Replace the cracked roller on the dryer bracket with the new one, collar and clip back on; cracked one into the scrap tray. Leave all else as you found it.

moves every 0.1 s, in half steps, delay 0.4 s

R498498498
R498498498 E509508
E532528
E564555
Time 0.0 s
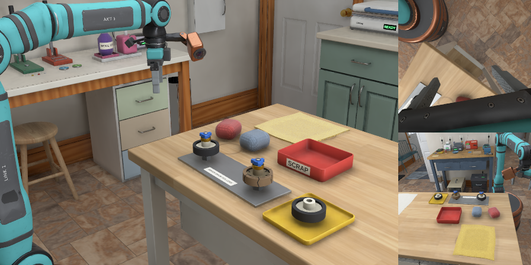C522 R468610617500600500500500600110

E597584
E623606
E636618
E636617
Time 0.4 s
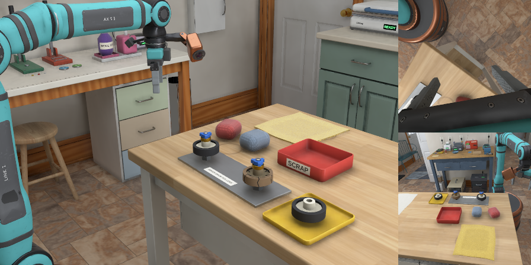C522 R468610617500600500500500600110

E621605
E594581
E559550
hold
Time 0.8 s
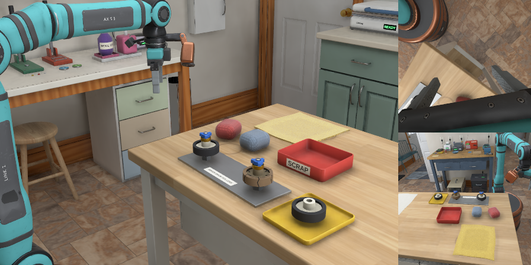C522 R468610617500600500500500600110

hold
hold
hold
hold
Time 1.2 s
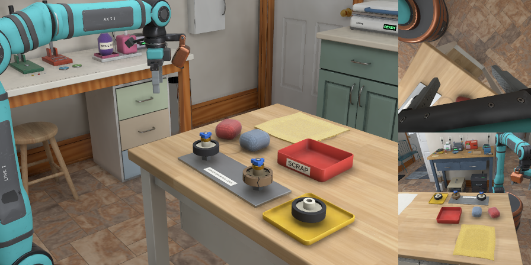C522 R468610617500600500500500600110

hold
R510498478500500496460
R524500456500500494460
R542502426500498490460
R556504406502498486464
R564506392502498482500
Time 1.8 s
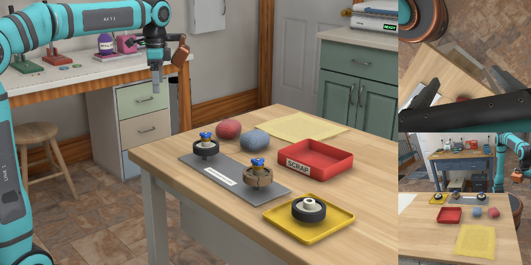C522 R468610617500600500500500600110

R569506385500498482500
R569506383500498480500
R572506383500498480500
R570506381500500480500
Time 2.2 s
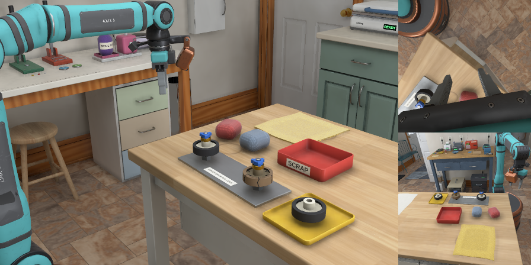C522 R474610607505600500499500600048

R571504382498500482500
R571506382498498482500
R571506384498498482500
R571506382501498480500
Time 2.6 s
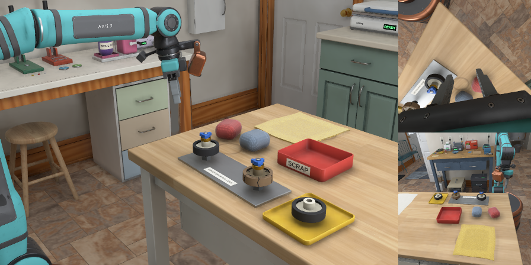C522 R486612588515599501498499600048

R572506382501498480500
R572504382499498480500
R572504383499500480500
R571506383499500480500
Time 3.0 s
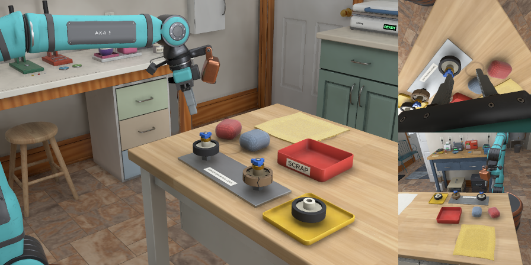C522 R499613568525597502497499600048

R571506381499498482500
R571506381499498482500
R572506383499498482500
R570508388499500482500
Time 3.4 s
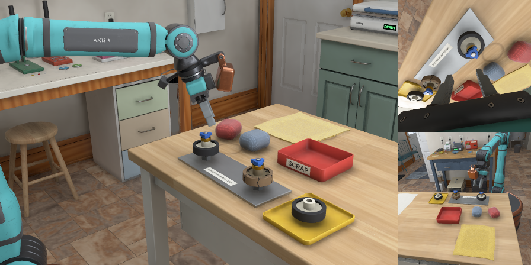C522 R511615548535594502496499600048

R564510397501500484500
R549516419501500488500
R531520444
R516514471
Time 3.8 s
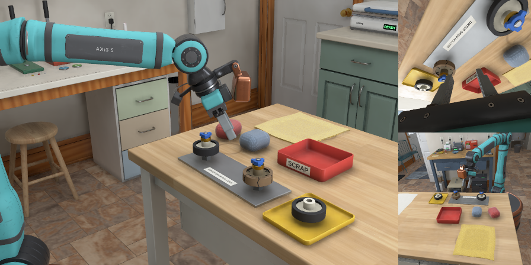C522 R523616528544590503495499600048

R505504488498500498500
hold
hold
hold
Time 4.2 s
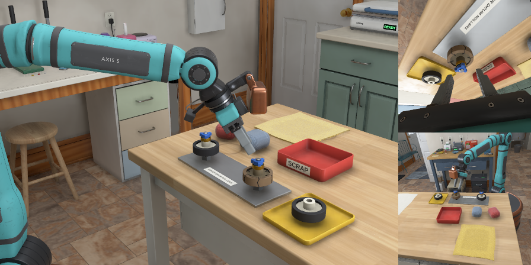C522 R533619513550586504494499600048

hold
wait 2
R498496500
hold
hold
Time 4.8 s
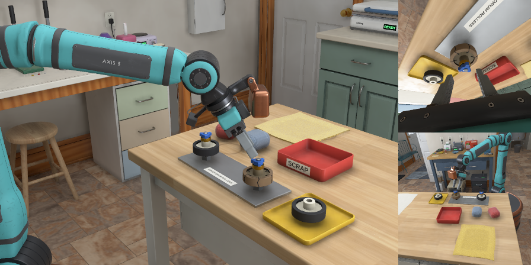C522 R533620512551586503494500600048

hold
R510518501500496500500
R522536501500492500500
R526542502500492500500
R522534502500494500500
R510518501
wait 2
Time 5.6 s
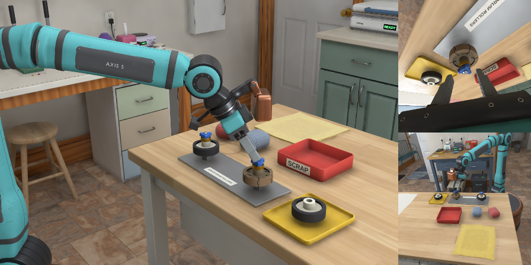C522 R536624512551586504492500600048

R498498500500500500460
R498498500500500500460
R500498500500500500462
hold
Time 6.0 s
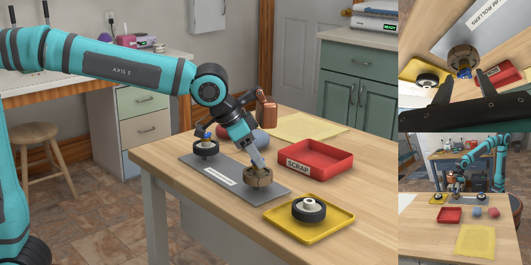C522 R538627512551586505490500599048

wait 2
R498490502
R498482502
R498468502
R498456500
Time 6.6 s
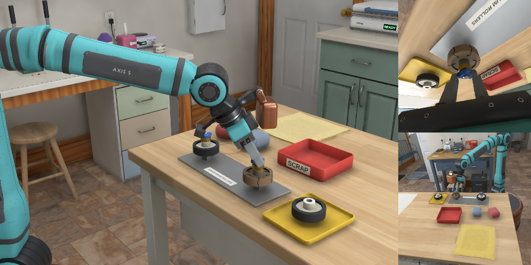C522 R538627512550586505490500599028

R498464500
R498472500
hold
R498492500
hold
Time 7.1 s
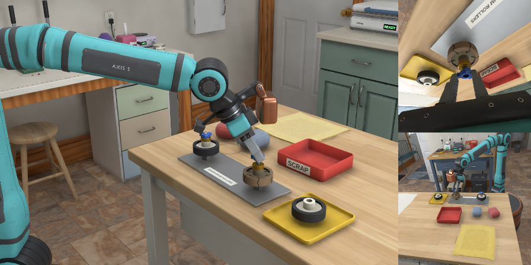C522 R538623512550586505490500599029

hold
hold
R501488512
R503484528500498500500
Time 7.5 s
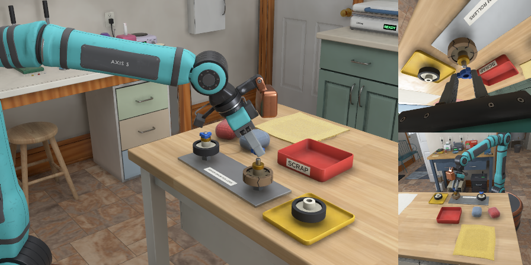C522 R538620512550586505490500599028

R506494557500488500500
R510510579500474500500
R512530598502464500500
R513542606502460500500
R513552607502458498500
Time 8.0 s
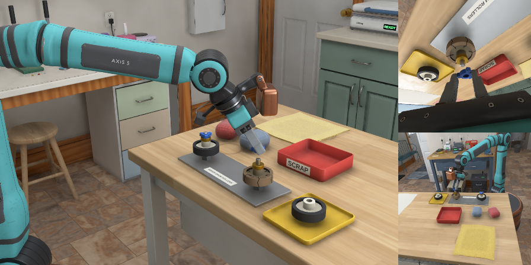C522 R538619514550586505490500599028

R512560603502458499500
R510572591503466499500
R508582577502476501500
R504582551
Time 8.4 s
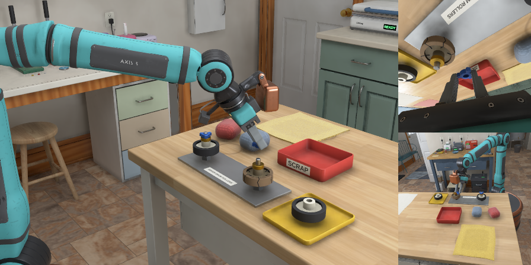C522 R540623529548586514473500596028

R500572530
R499550511
R498530503
hold
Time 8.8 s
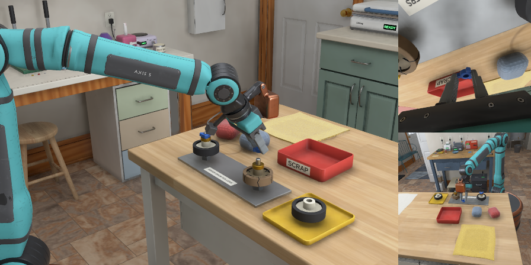C522 R543635545545586524453499589028

R498506499
hold
hold
hold
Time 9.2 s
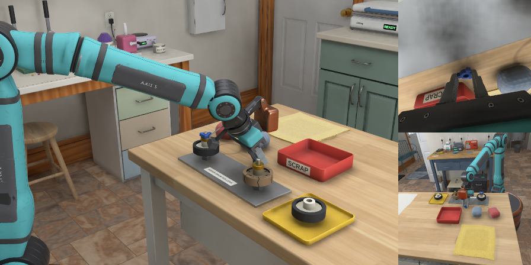C522 R543645549544586525452499587028

hold
R498498499500498500520
hold
hold
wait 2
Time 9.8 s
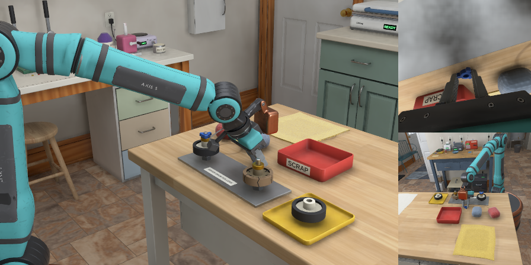C522 R543646549544586525452499587028

hold
R498480499
R498460499
R496426491
R493400480500502500497
R485390453501512498500
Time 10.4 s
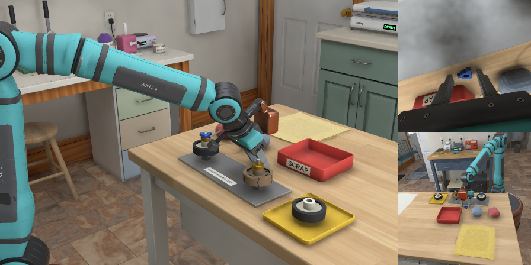C522 R543646549544586526451499587048

R479398424501524498500
R472424396498536499500
R470448380498542499500
R467468373498544499500
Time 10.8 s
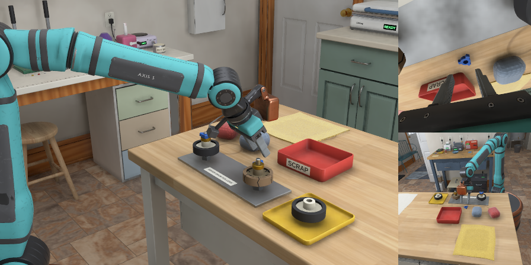C522 R543634547544586526451499587045

R467480376498542499500
R472496401498530499500
R480506432
R488510463
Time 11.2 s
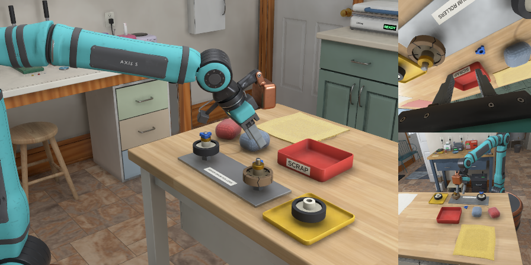C522 R538622529548586516470499595045

hold
hold
hold
R498498500
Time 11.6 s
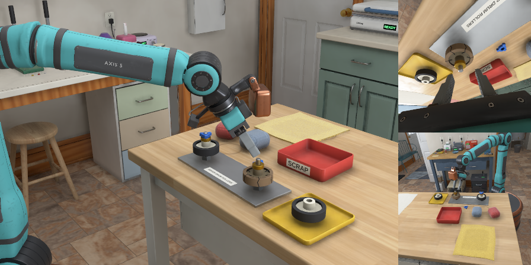C522 R534621514551586508486499599045

hold
R502506500
R510520501
R518532503
R520536503
R518532503498500500500
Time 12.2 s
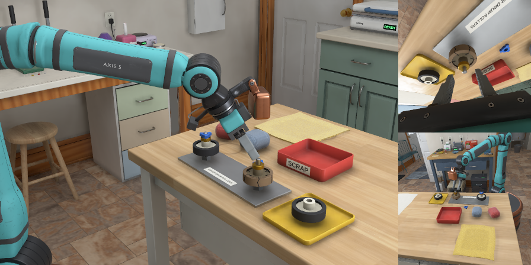C522 R534621512551586507486500599045

R512524502
R508514501
R504506501
hold
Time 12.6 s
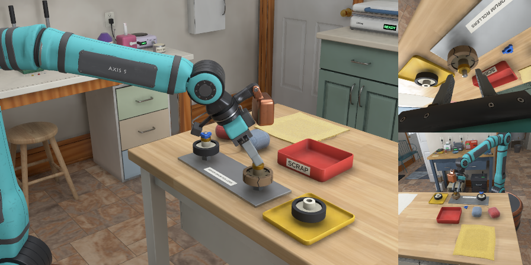C522 R537626513551586507486500599045

hold
R498498500500500500460
R498498500500500500460
R498498500500500500463
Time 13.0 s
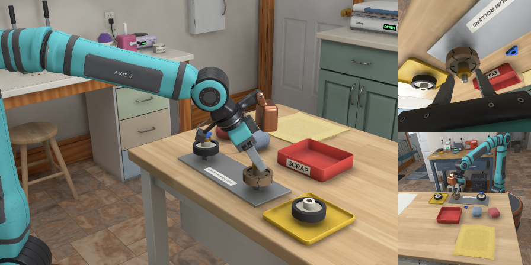C522 R538630513551586507486501599045

hold
hold
hold
R498484500
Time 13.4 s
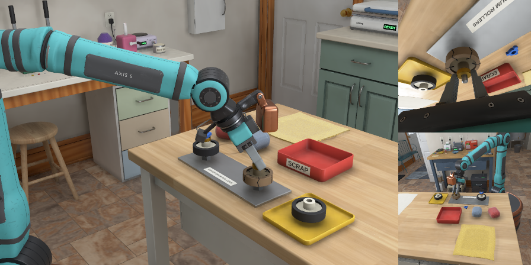C522 R539630513551586507486501599026

R498468500
R498452500
R496448501
R486456510
R474472525500498500500
R455498544500494500500
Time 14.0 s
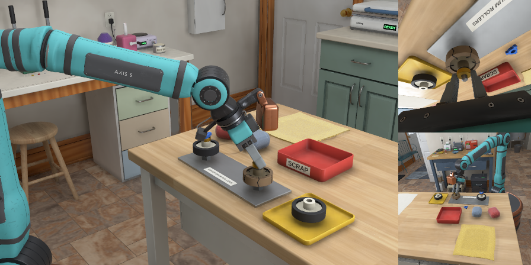C522 R539628513550586507486501599026

R441522560500488500500
R431542568502486500500
R431558569502484500500
R440572557
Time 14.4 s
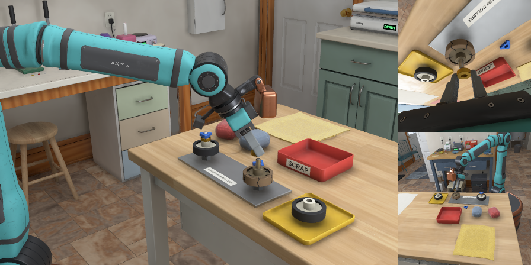C522 R537621514550586507486501599026

R454580543500492500500
R471570526
R485552513
R493530504
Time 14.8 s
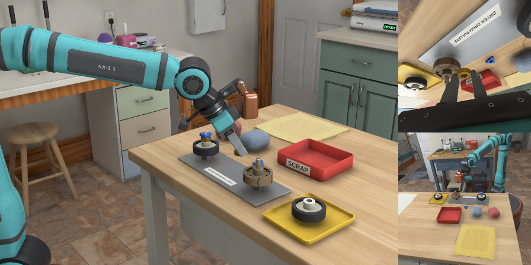C522 R527627525550586511479500598026

hold
hold
hold
hold
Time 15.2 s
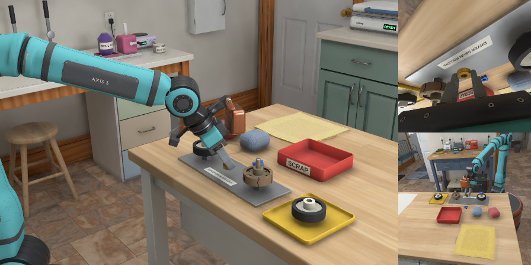C522 R521639531550586512475501597026

R500506500500500502500
R500514502
R501518502498502501500
R500514500
R498508500
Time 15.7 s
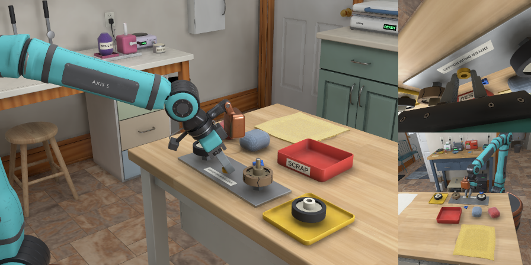C522 R521641531549586512475500597026

R498502500500500500500
hold
hold
R498498500500500500520
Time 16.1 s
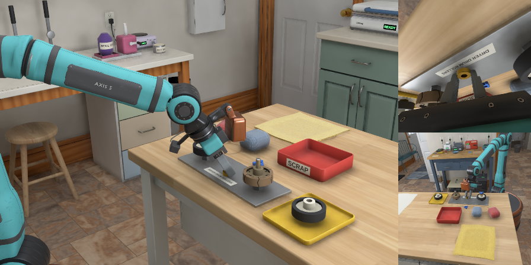C522 R521644531549587511476501597026

hold
hold
hold
hold
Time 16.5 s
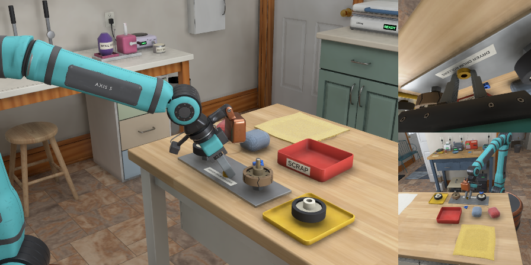C522 R521644531549587511476501597026

hold
R498482500
R499462498500500500540
R503434488500502500540
R508416475500508500540
R517410455502518500520
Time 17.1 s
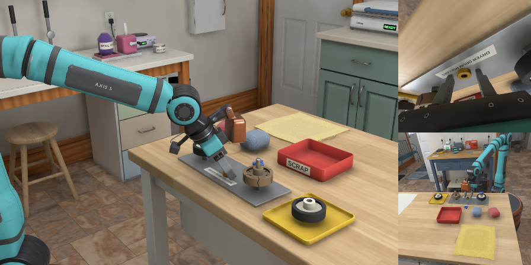C522 R521644531549587511476501597046

R525416436502528499500
R530428424502534498500
R530442426502534498500
R522462440500524498500
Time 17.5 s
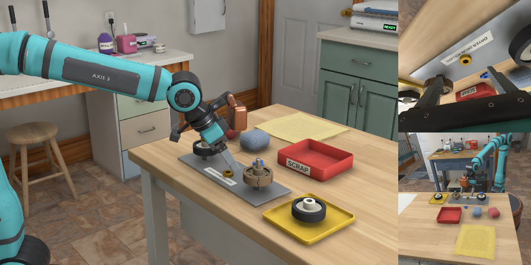C522 R522634529549587510478501598094

R514482459
R506494478
hold
hold
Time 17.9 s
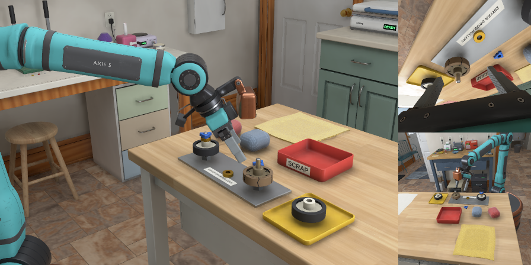C522 R527622517550586502497499600094

hold
R506514500
R518532500
R532556500
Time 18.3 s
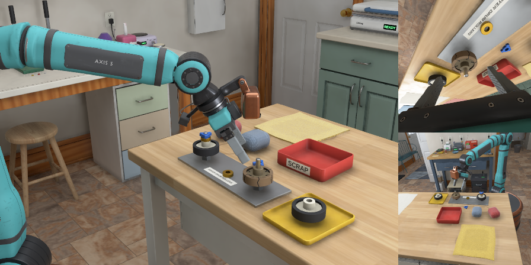C522 R529621513551586500500500600094

R540570500
R536566500
R530554500
R520536500
R512524500
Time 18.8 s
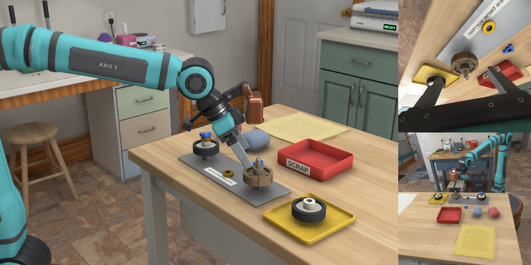C522 R531626513551586500500500600094

hold
hold
hold
R498498500500500500466
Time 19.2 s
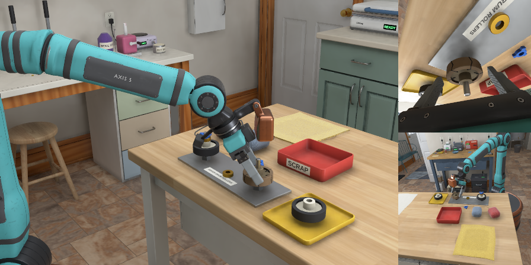C522 R537636513551586500500500600094

hold
hold
hold
hold
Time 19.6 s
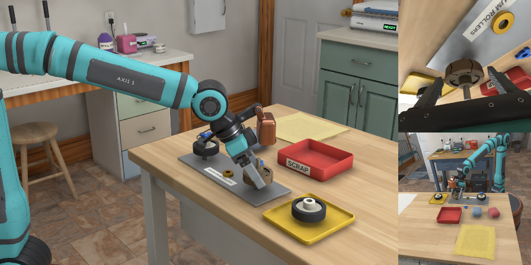C522 R538638513551586500500500600094

hold
R498478500
R498456500
R498428500
R498412500
R500408500
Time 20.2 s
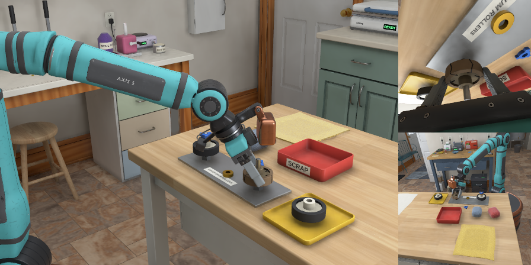C522 R538638513551586500500500600074

R502414502
R516436512500498500500
R534458528
R562486550500494500500
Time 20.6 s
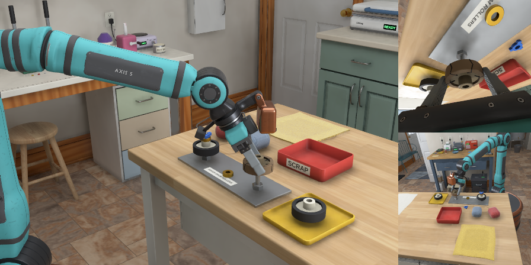C522 R538628513551586500500500600074

R583506569500490500500
R597522579500488500500
R603528583500486498500
R604528585500486498500
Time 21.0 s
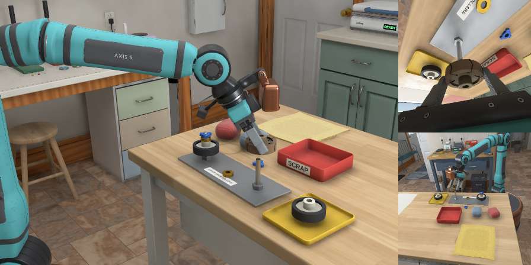C522 R540616514551586500499500600074

R604528585500486498500
R601530583500486498500
R594534577502488498500
R571534560
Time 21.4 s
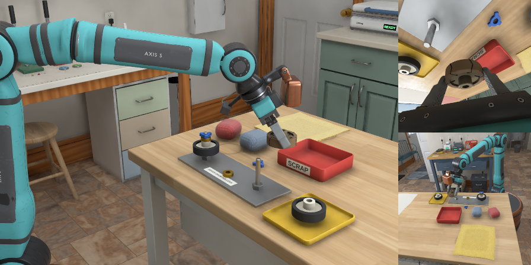C522 R556619527550587503493500600074

R547530539
R523518520
hold
hold
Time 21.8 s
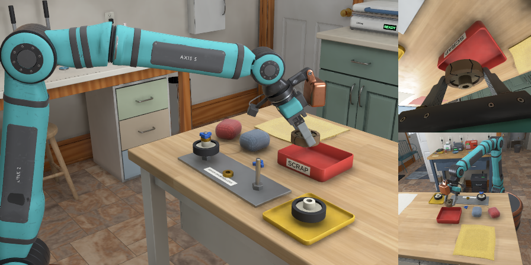C522 R574625541550586507485501599074

hold
hold
hold
R498496498
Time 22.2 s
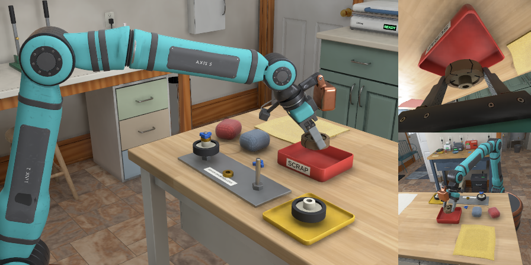C522 R580629546550586508484500599074

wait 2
R498518498
R498540498
R500556500
R500556500
R500542500
R498528500
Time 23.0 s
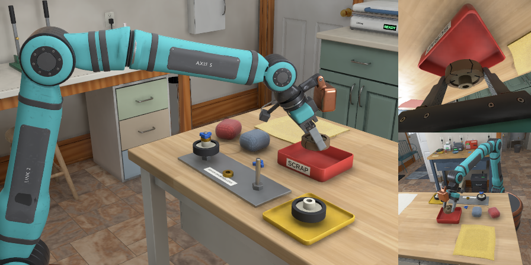C522 R580631546550586508484500599074

R498512500
R498504500
hold
hold
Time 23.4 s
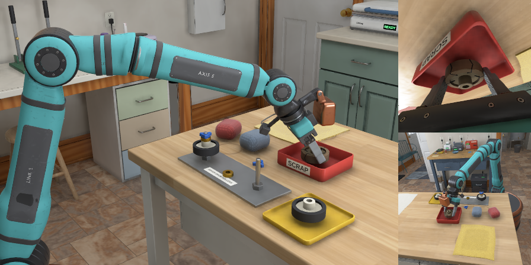C522 R581640546550586508484500599074

hold
R498498498500500500513
hold
hold
hold
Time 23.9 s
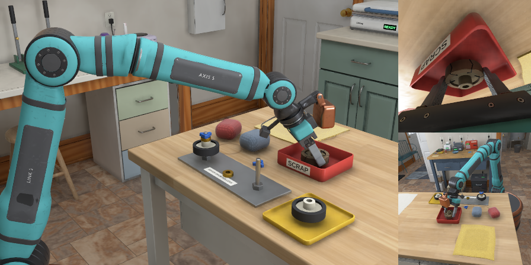C522 R581642546550586508484500599074

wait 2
R498462500
R496430497500500500509
R491414482
R484424463
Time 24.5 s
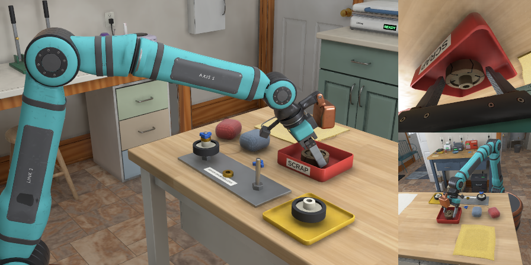C522 R581642546550586508484500599087

R473444431500506500500
R463462407500512498500
R455480388498518498500
R452490380498520498500
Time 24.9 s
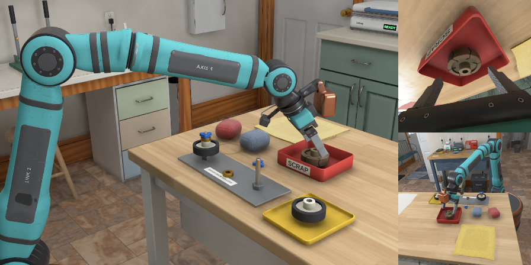C522 R580632545550586508484500599096

R451496378498520500500
R451496380500520500500
R450498379500520498500
R450498381500522498500
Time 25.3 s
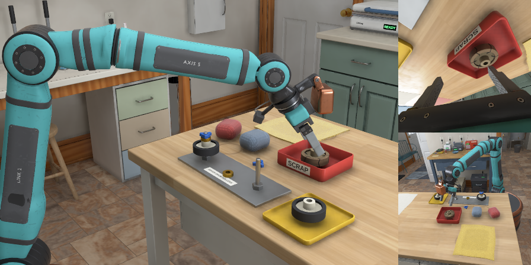C522 R574626529551586505491500600096

R451498380498522498500
R451498382498520498500
R453502385498518498500
R455506396498516500500
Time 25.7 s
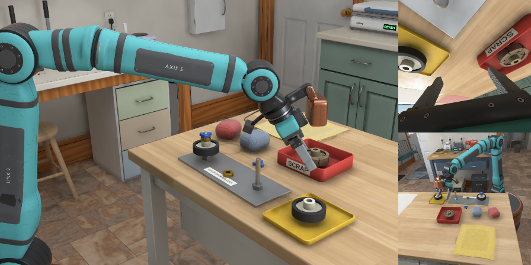C522 R566626508552585499503500600096

R466512422
R478514449500506500500
R487512474
R494506489
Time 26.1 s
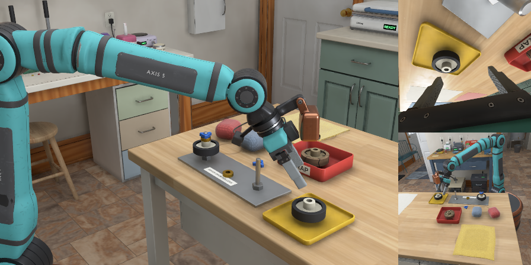C522 R558626488553585493514500599096

hold
R498498500
hold
hold
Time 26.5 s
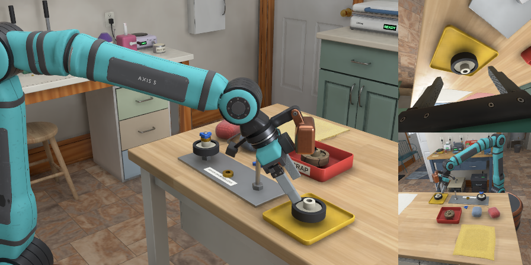C522 R555629479552585491518500598096

hold
hold
R498498502
R499498504
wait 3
R510518498
R524538496
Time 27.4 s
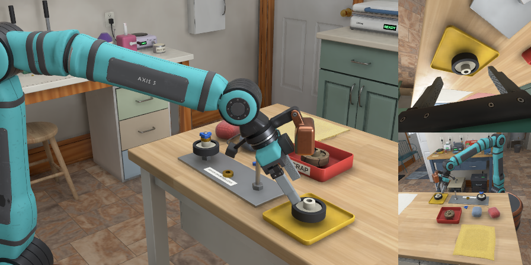C522 R555629479552585491518500598096

R535558494
R538562495
R530550497
R520534498
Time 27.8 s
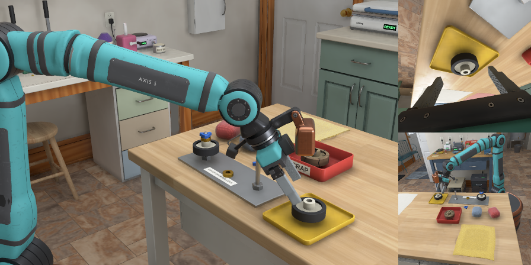C522 R555630480552585491518500598096

R510516498
hold
hold
R498496500500500500464
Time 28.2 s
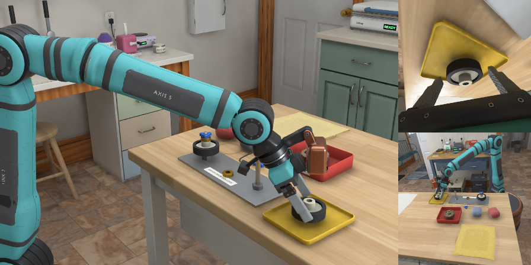C522 R562640479552585491518500598096

hold
hold
hold
hold
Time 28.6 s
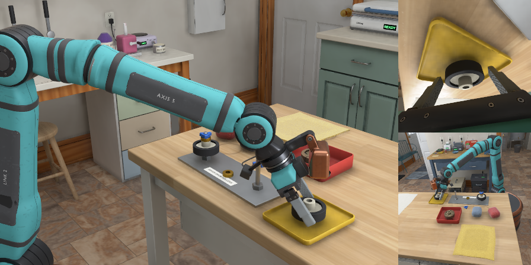C522 R563642478552585491518500598096

hold
R498482500
R495464505
R483434519
R469414540500496498500
R451408566500492498500
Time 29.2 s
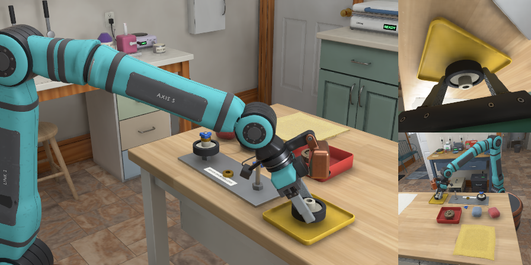C522 R563642478552585491518500598072

R438414586500486500500
R429426601500482500500
R426432603500480500500
R423438605500480500500
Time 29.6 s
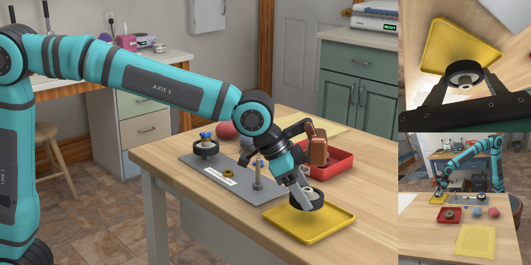C522 R561633481552585491517500598072

R428444598500482500500
R440464579
R458484557
R476496532
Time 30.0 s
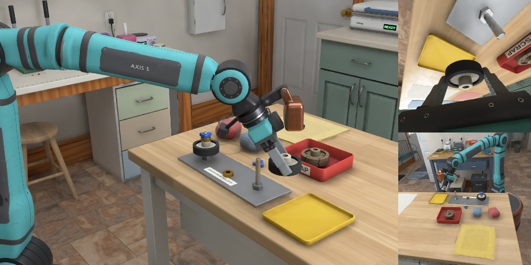C522 R550620496553584495508500600072

R488498514502498500500
hold
hold
hold
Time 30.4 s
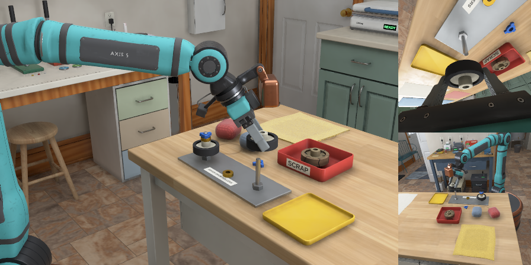C522 R539613511554584499501501600072

hold
R500510500
R500522500
R500530500500500502500
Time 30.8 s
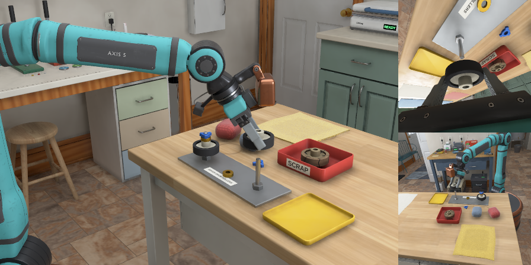C522 R538613513553585500500500600072

R498530500
R498524500
R498522500
R498524500
R498526500
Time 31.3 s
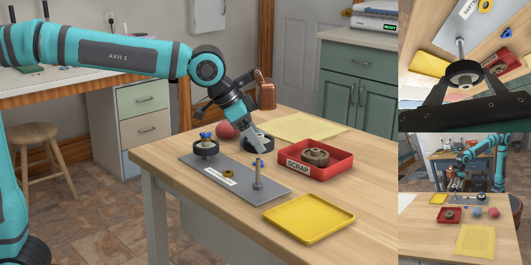C522 R538617513553585500500500600072

R498518500
hold
hold
hold
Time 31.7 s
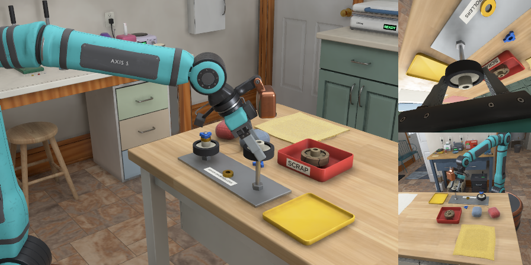C522 R538621513553585500500500600072

R498520500
R498542500
R498562500
R498566500
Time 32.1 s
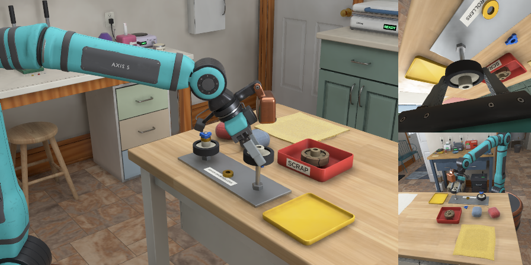C522 R538624513553585500500500600072

R498556500
R498538500
hold
hold
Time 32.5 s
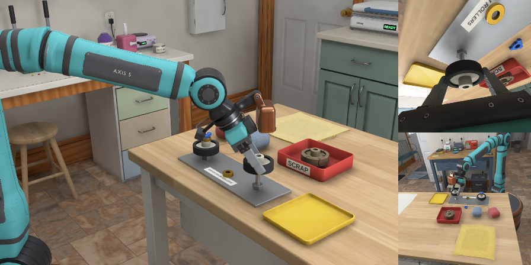C522 R538631513553585500500500600072

hold
R498500500500500500520
hold
hold
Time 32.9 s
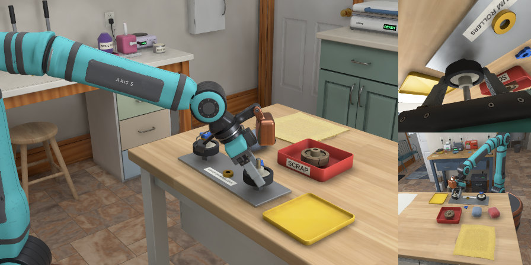C522 R538638513553585500500500600072

hold
hold
hold
R498478500
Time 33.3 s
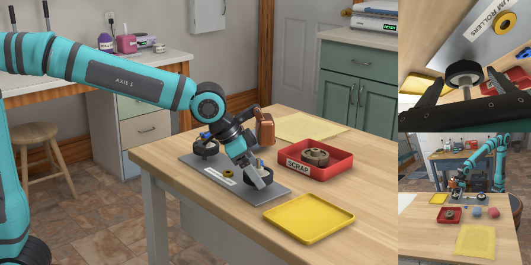C522 R538638513553585500500500600092

R498456500
R498434500
R496426502500500500460
R484442512500498500460
R466464526500494502463
R440494548500482502500
R419518563500472504500
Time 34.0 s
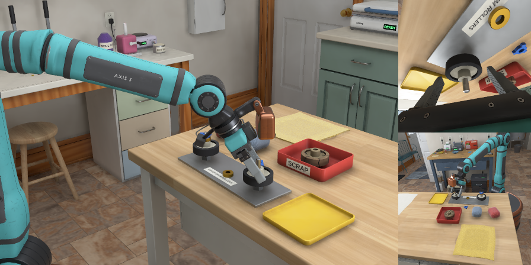C522 R538633513553585500500500600092

R409538570498464506500
R412546569499466506500
R430546553499476504500
R452538536
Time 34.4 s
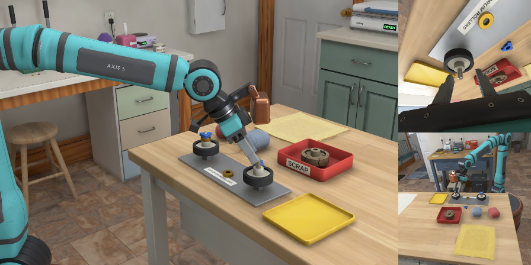C522 R534626517552585502496500600047

R475524519
hold
hold
hold
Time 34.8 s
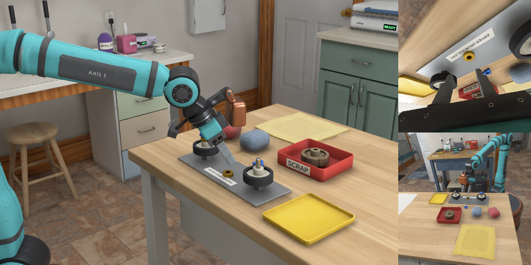C522 R519633528549587511477501597047

hold
R498498500
hold
R499498498
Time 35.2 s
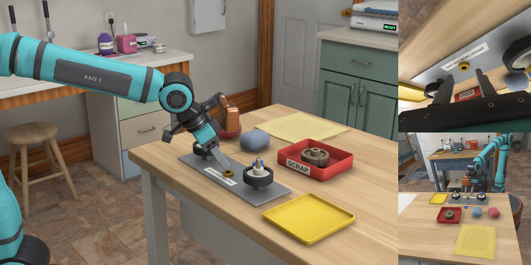C522 R516636530548587512476500597047

hold
hold
R498498500
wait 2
R506512501
R513526505
R519536507
R519536507
R514528503
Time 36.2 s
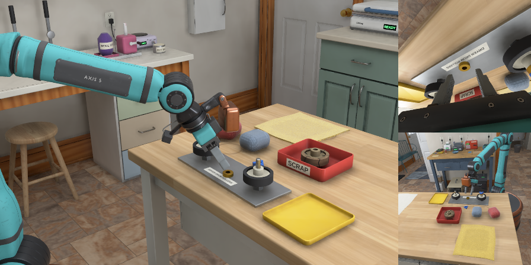C522 R516636530548587512476500597047

R510520502
R506510501502500500500
hold
hold
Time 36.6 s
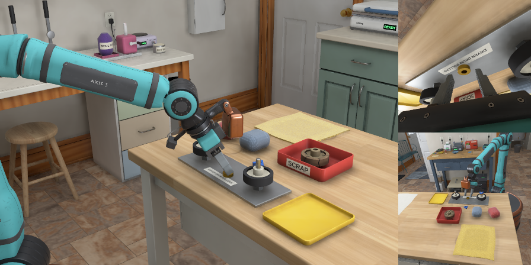C522 R519641531548587512476500597047

R498498500500500500460
R498498500500500500460
R498498500500500500460
R498498500500500500474
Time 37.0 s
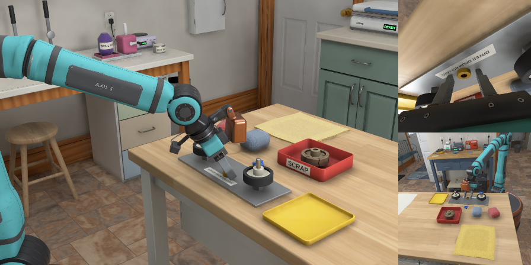C522 R521644531548587512476500597047

hold
hold
R498490500
R499478498
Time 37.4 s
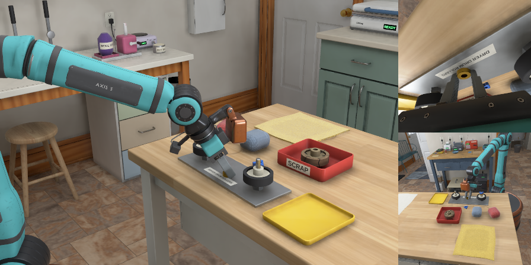C522 R521644531548587512476499597026

R510454486500504500500
R521432472500508500500
R537418451500518500500
R548412435498528500500
R554414427498532500500
R554422430498532500500
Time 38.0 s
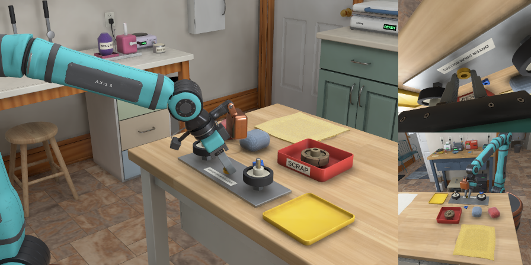C522 R522640530548587512477499597026

R544444442500522498500
R531468460500512498500
R517488476
hold
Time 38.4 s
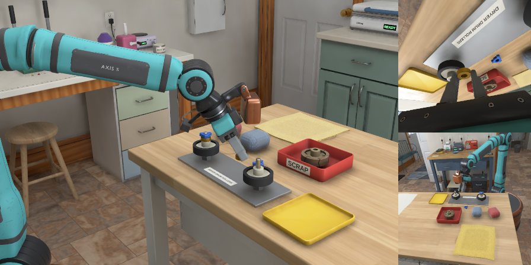C522 R530626520548587504492500600026

hold
hold
R510506500
R522514500
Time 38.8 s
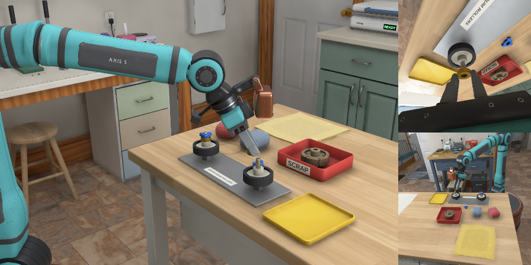C522 R535621513549587501499499600026

R522520500500500502500
R512520500
R502524500
R498530500
R500534500
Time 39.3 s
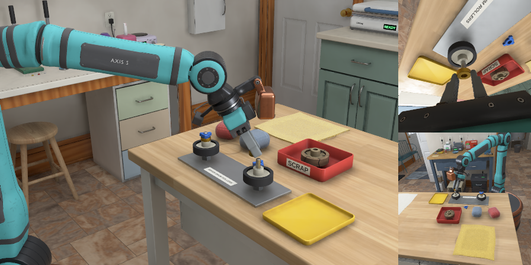C522 R537622513549587501499500600026

R500526500
R500514500
hold
hold
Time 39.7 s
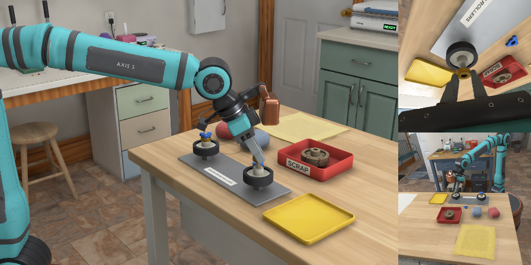C522 R539626513549587501499500600026

hold
R500498500500500498520
hold
hold
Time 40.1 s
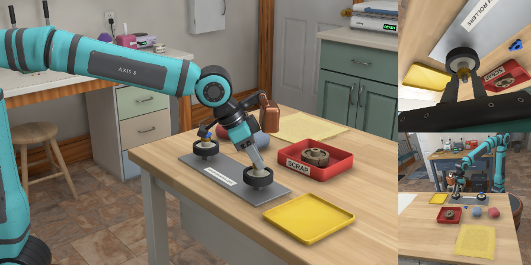C522 R539630513548588501499500600026

hold
R496496500
hold
hold
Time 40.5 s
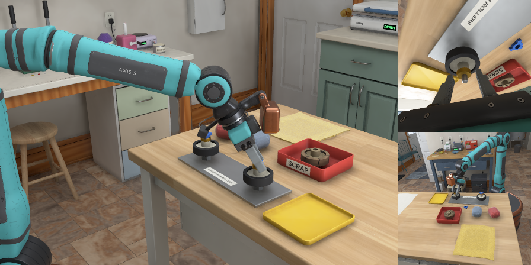C522 R539630513549587501499500600046

hold
R498472500
R498448502500500500503
R498428512
R500430524
R500458546500488500500
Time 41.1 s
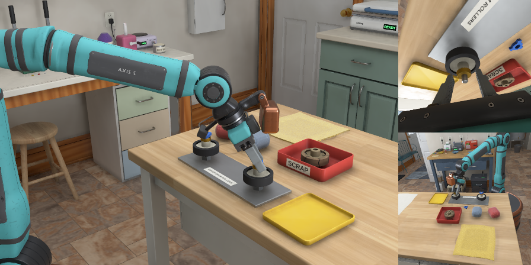C522 R539630513549587501499500600046

R501490564500476498500
R500524580500464498500
R500544586500458498500
R499556589500454496500
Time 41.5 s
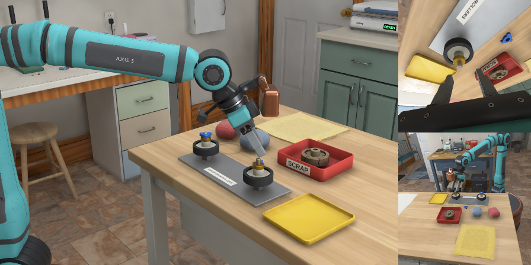C522 R539619515549587501499500600049

R500560589503454496500
R498562586503458497500
R499562580501464498500
R499556562501476498500
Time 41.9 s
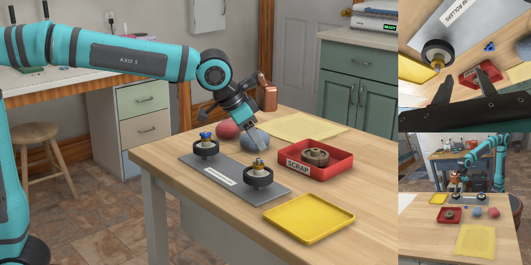C522 R539623528549587510479500598049

R499546541
R498526521
hold
hold
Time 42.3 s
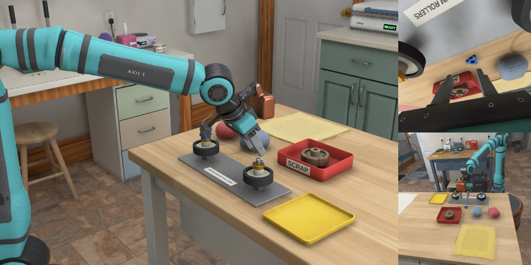C522 R540634543546586522456501590049

hold
R506518506
R515536510502498501500
R520542513
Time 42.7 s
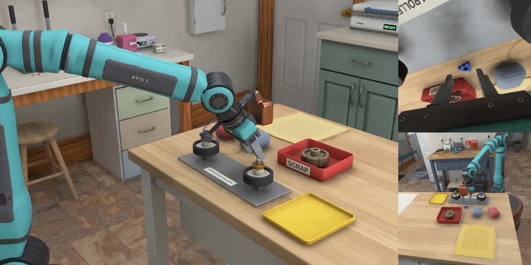C522 R540639547546586524453500588049

R518532509
R509516505
hold
hold
R497498501501500498460
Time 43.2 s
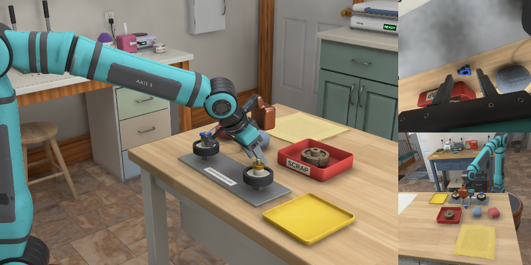C522 R542644548545586525453499588049

R497498501501500498460
R498498499500500500460
R498498499500500500490
R498498499500500500490
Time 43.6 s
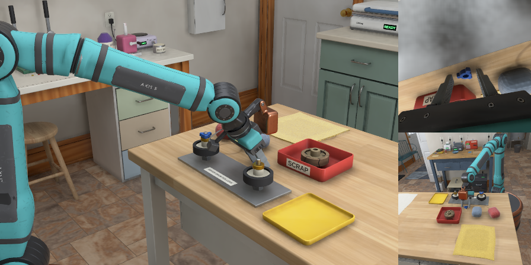C522 R543646549545586525452499588049

R498498499500500500490
hold
hold
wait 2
R498490499
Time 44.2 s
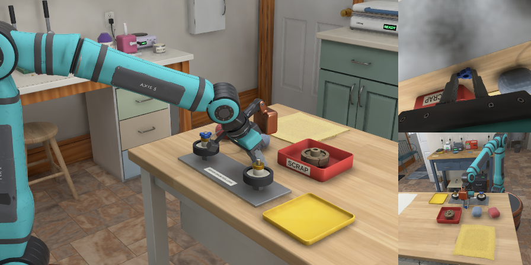C522 R543646549545586525452499588028

R498478499
R495456488
R492436473500502500500
R487422448500512500500
R483418427500524500500
R480422408498532499500
R478428401498536499500
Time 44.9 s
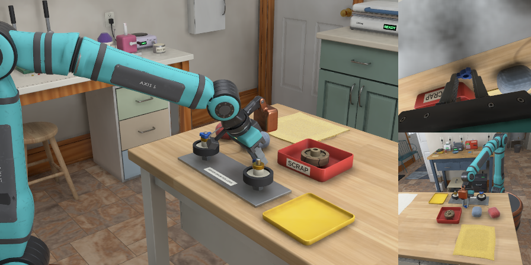C522 R543644549545586525452499588028

R478434396498538499500
R477438395500538500500
R477450400498532499500
R479466411498524500500
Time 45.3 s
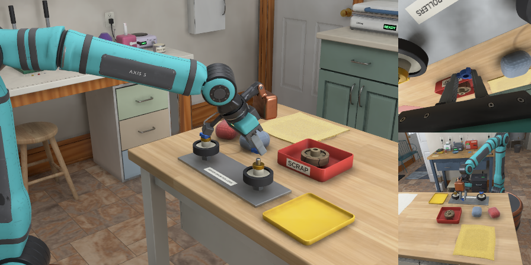C522 R541631538548586520462499593028

R485488436498514500500
R489506462
R494510481
hold
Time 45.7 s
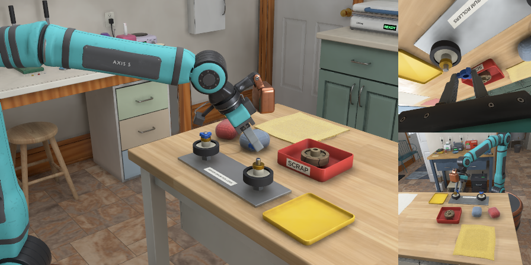C522 R537620520551586510483499598028

hold
hold
R510510503
R520520504
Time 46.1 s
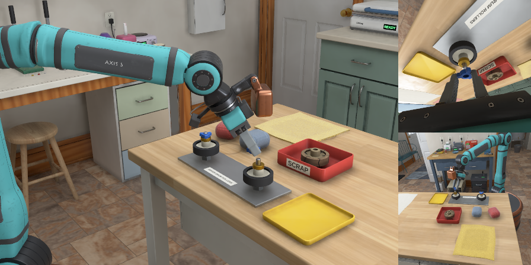C522 R535620512551586506489500599028

R520524504
R512520501502500498500
R502520500
R498520500
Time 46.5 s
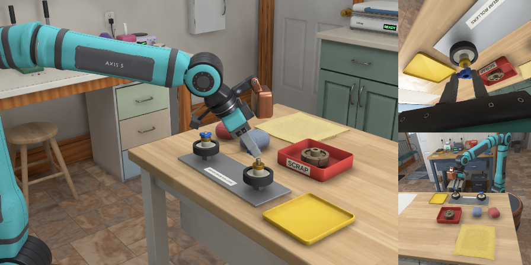C522 R536621512551586506489500599028

R498520500
hold
hold
hold
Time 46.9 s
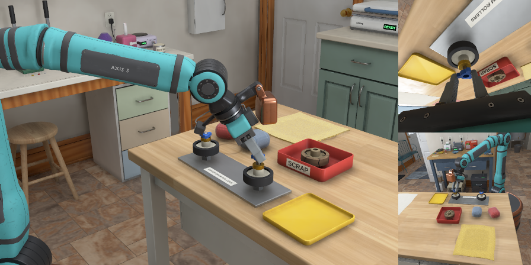C522 R538625512552585507489499599028

R500506500
R502514500
R502522500
R504526500
R504526500
hold
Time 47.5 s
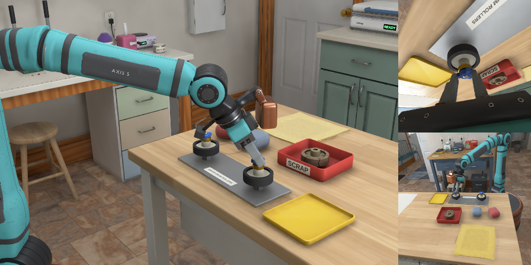C522 R538627512552585507489499599028

R502516500
R500506498
R500500498
R498496498
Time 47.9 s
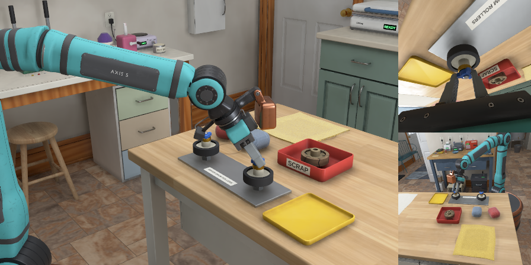C522 R538627512553584507489499599028

R498494500
hold
hold
hold
hold
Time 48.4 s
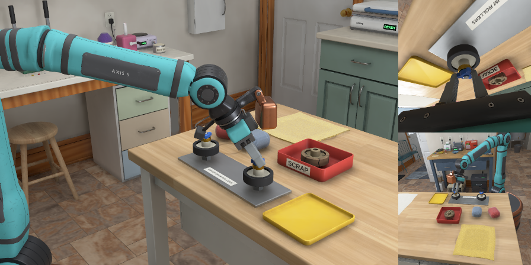C522 R538627512552585507488499599028

R498496498
R498498498500502500522
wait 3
R498496502
R490484501
R478466498
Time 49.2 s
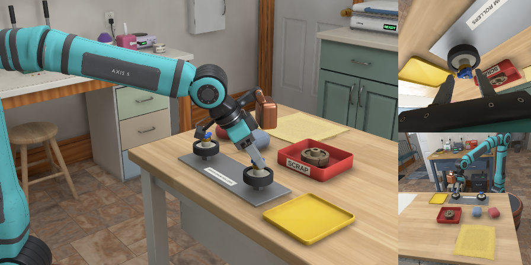C522 R538627512552585506489499599050

R462440496
R452422495
R448414494
R450418495
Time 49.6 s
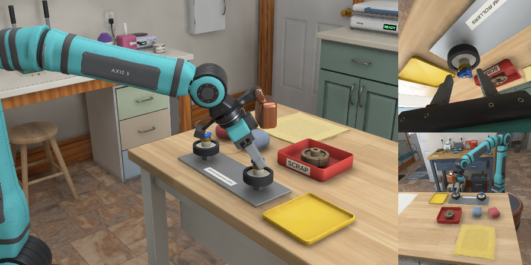C522 R538626512552585506489499599050

R460434494
R470452497
R482472498
hold
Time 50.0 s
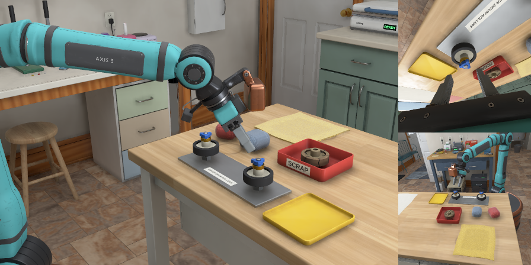C522 R530614511552585506489499599050

hold
hold
hold
hold
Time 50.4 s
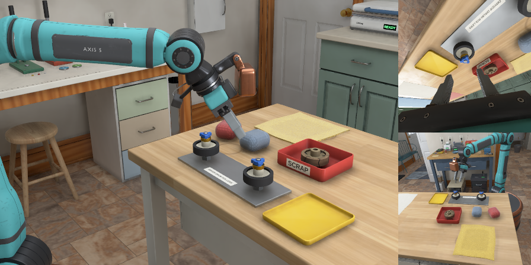C522 R525606510552585506489499599050

hold
hold
hold
hold
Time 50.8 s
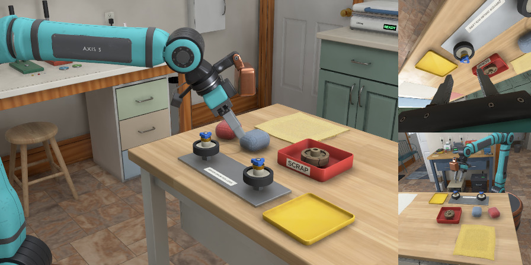C522 R525606510552585506489499599050

hold
hold
hold
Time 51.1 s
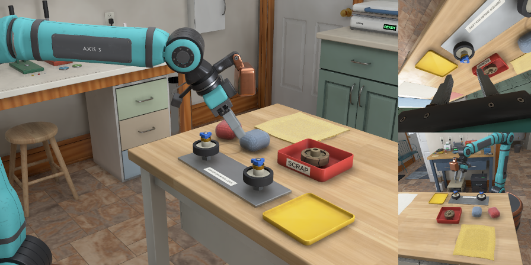C522 R525606510552585506489499599050

hold
hold
hold
hold
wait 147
done
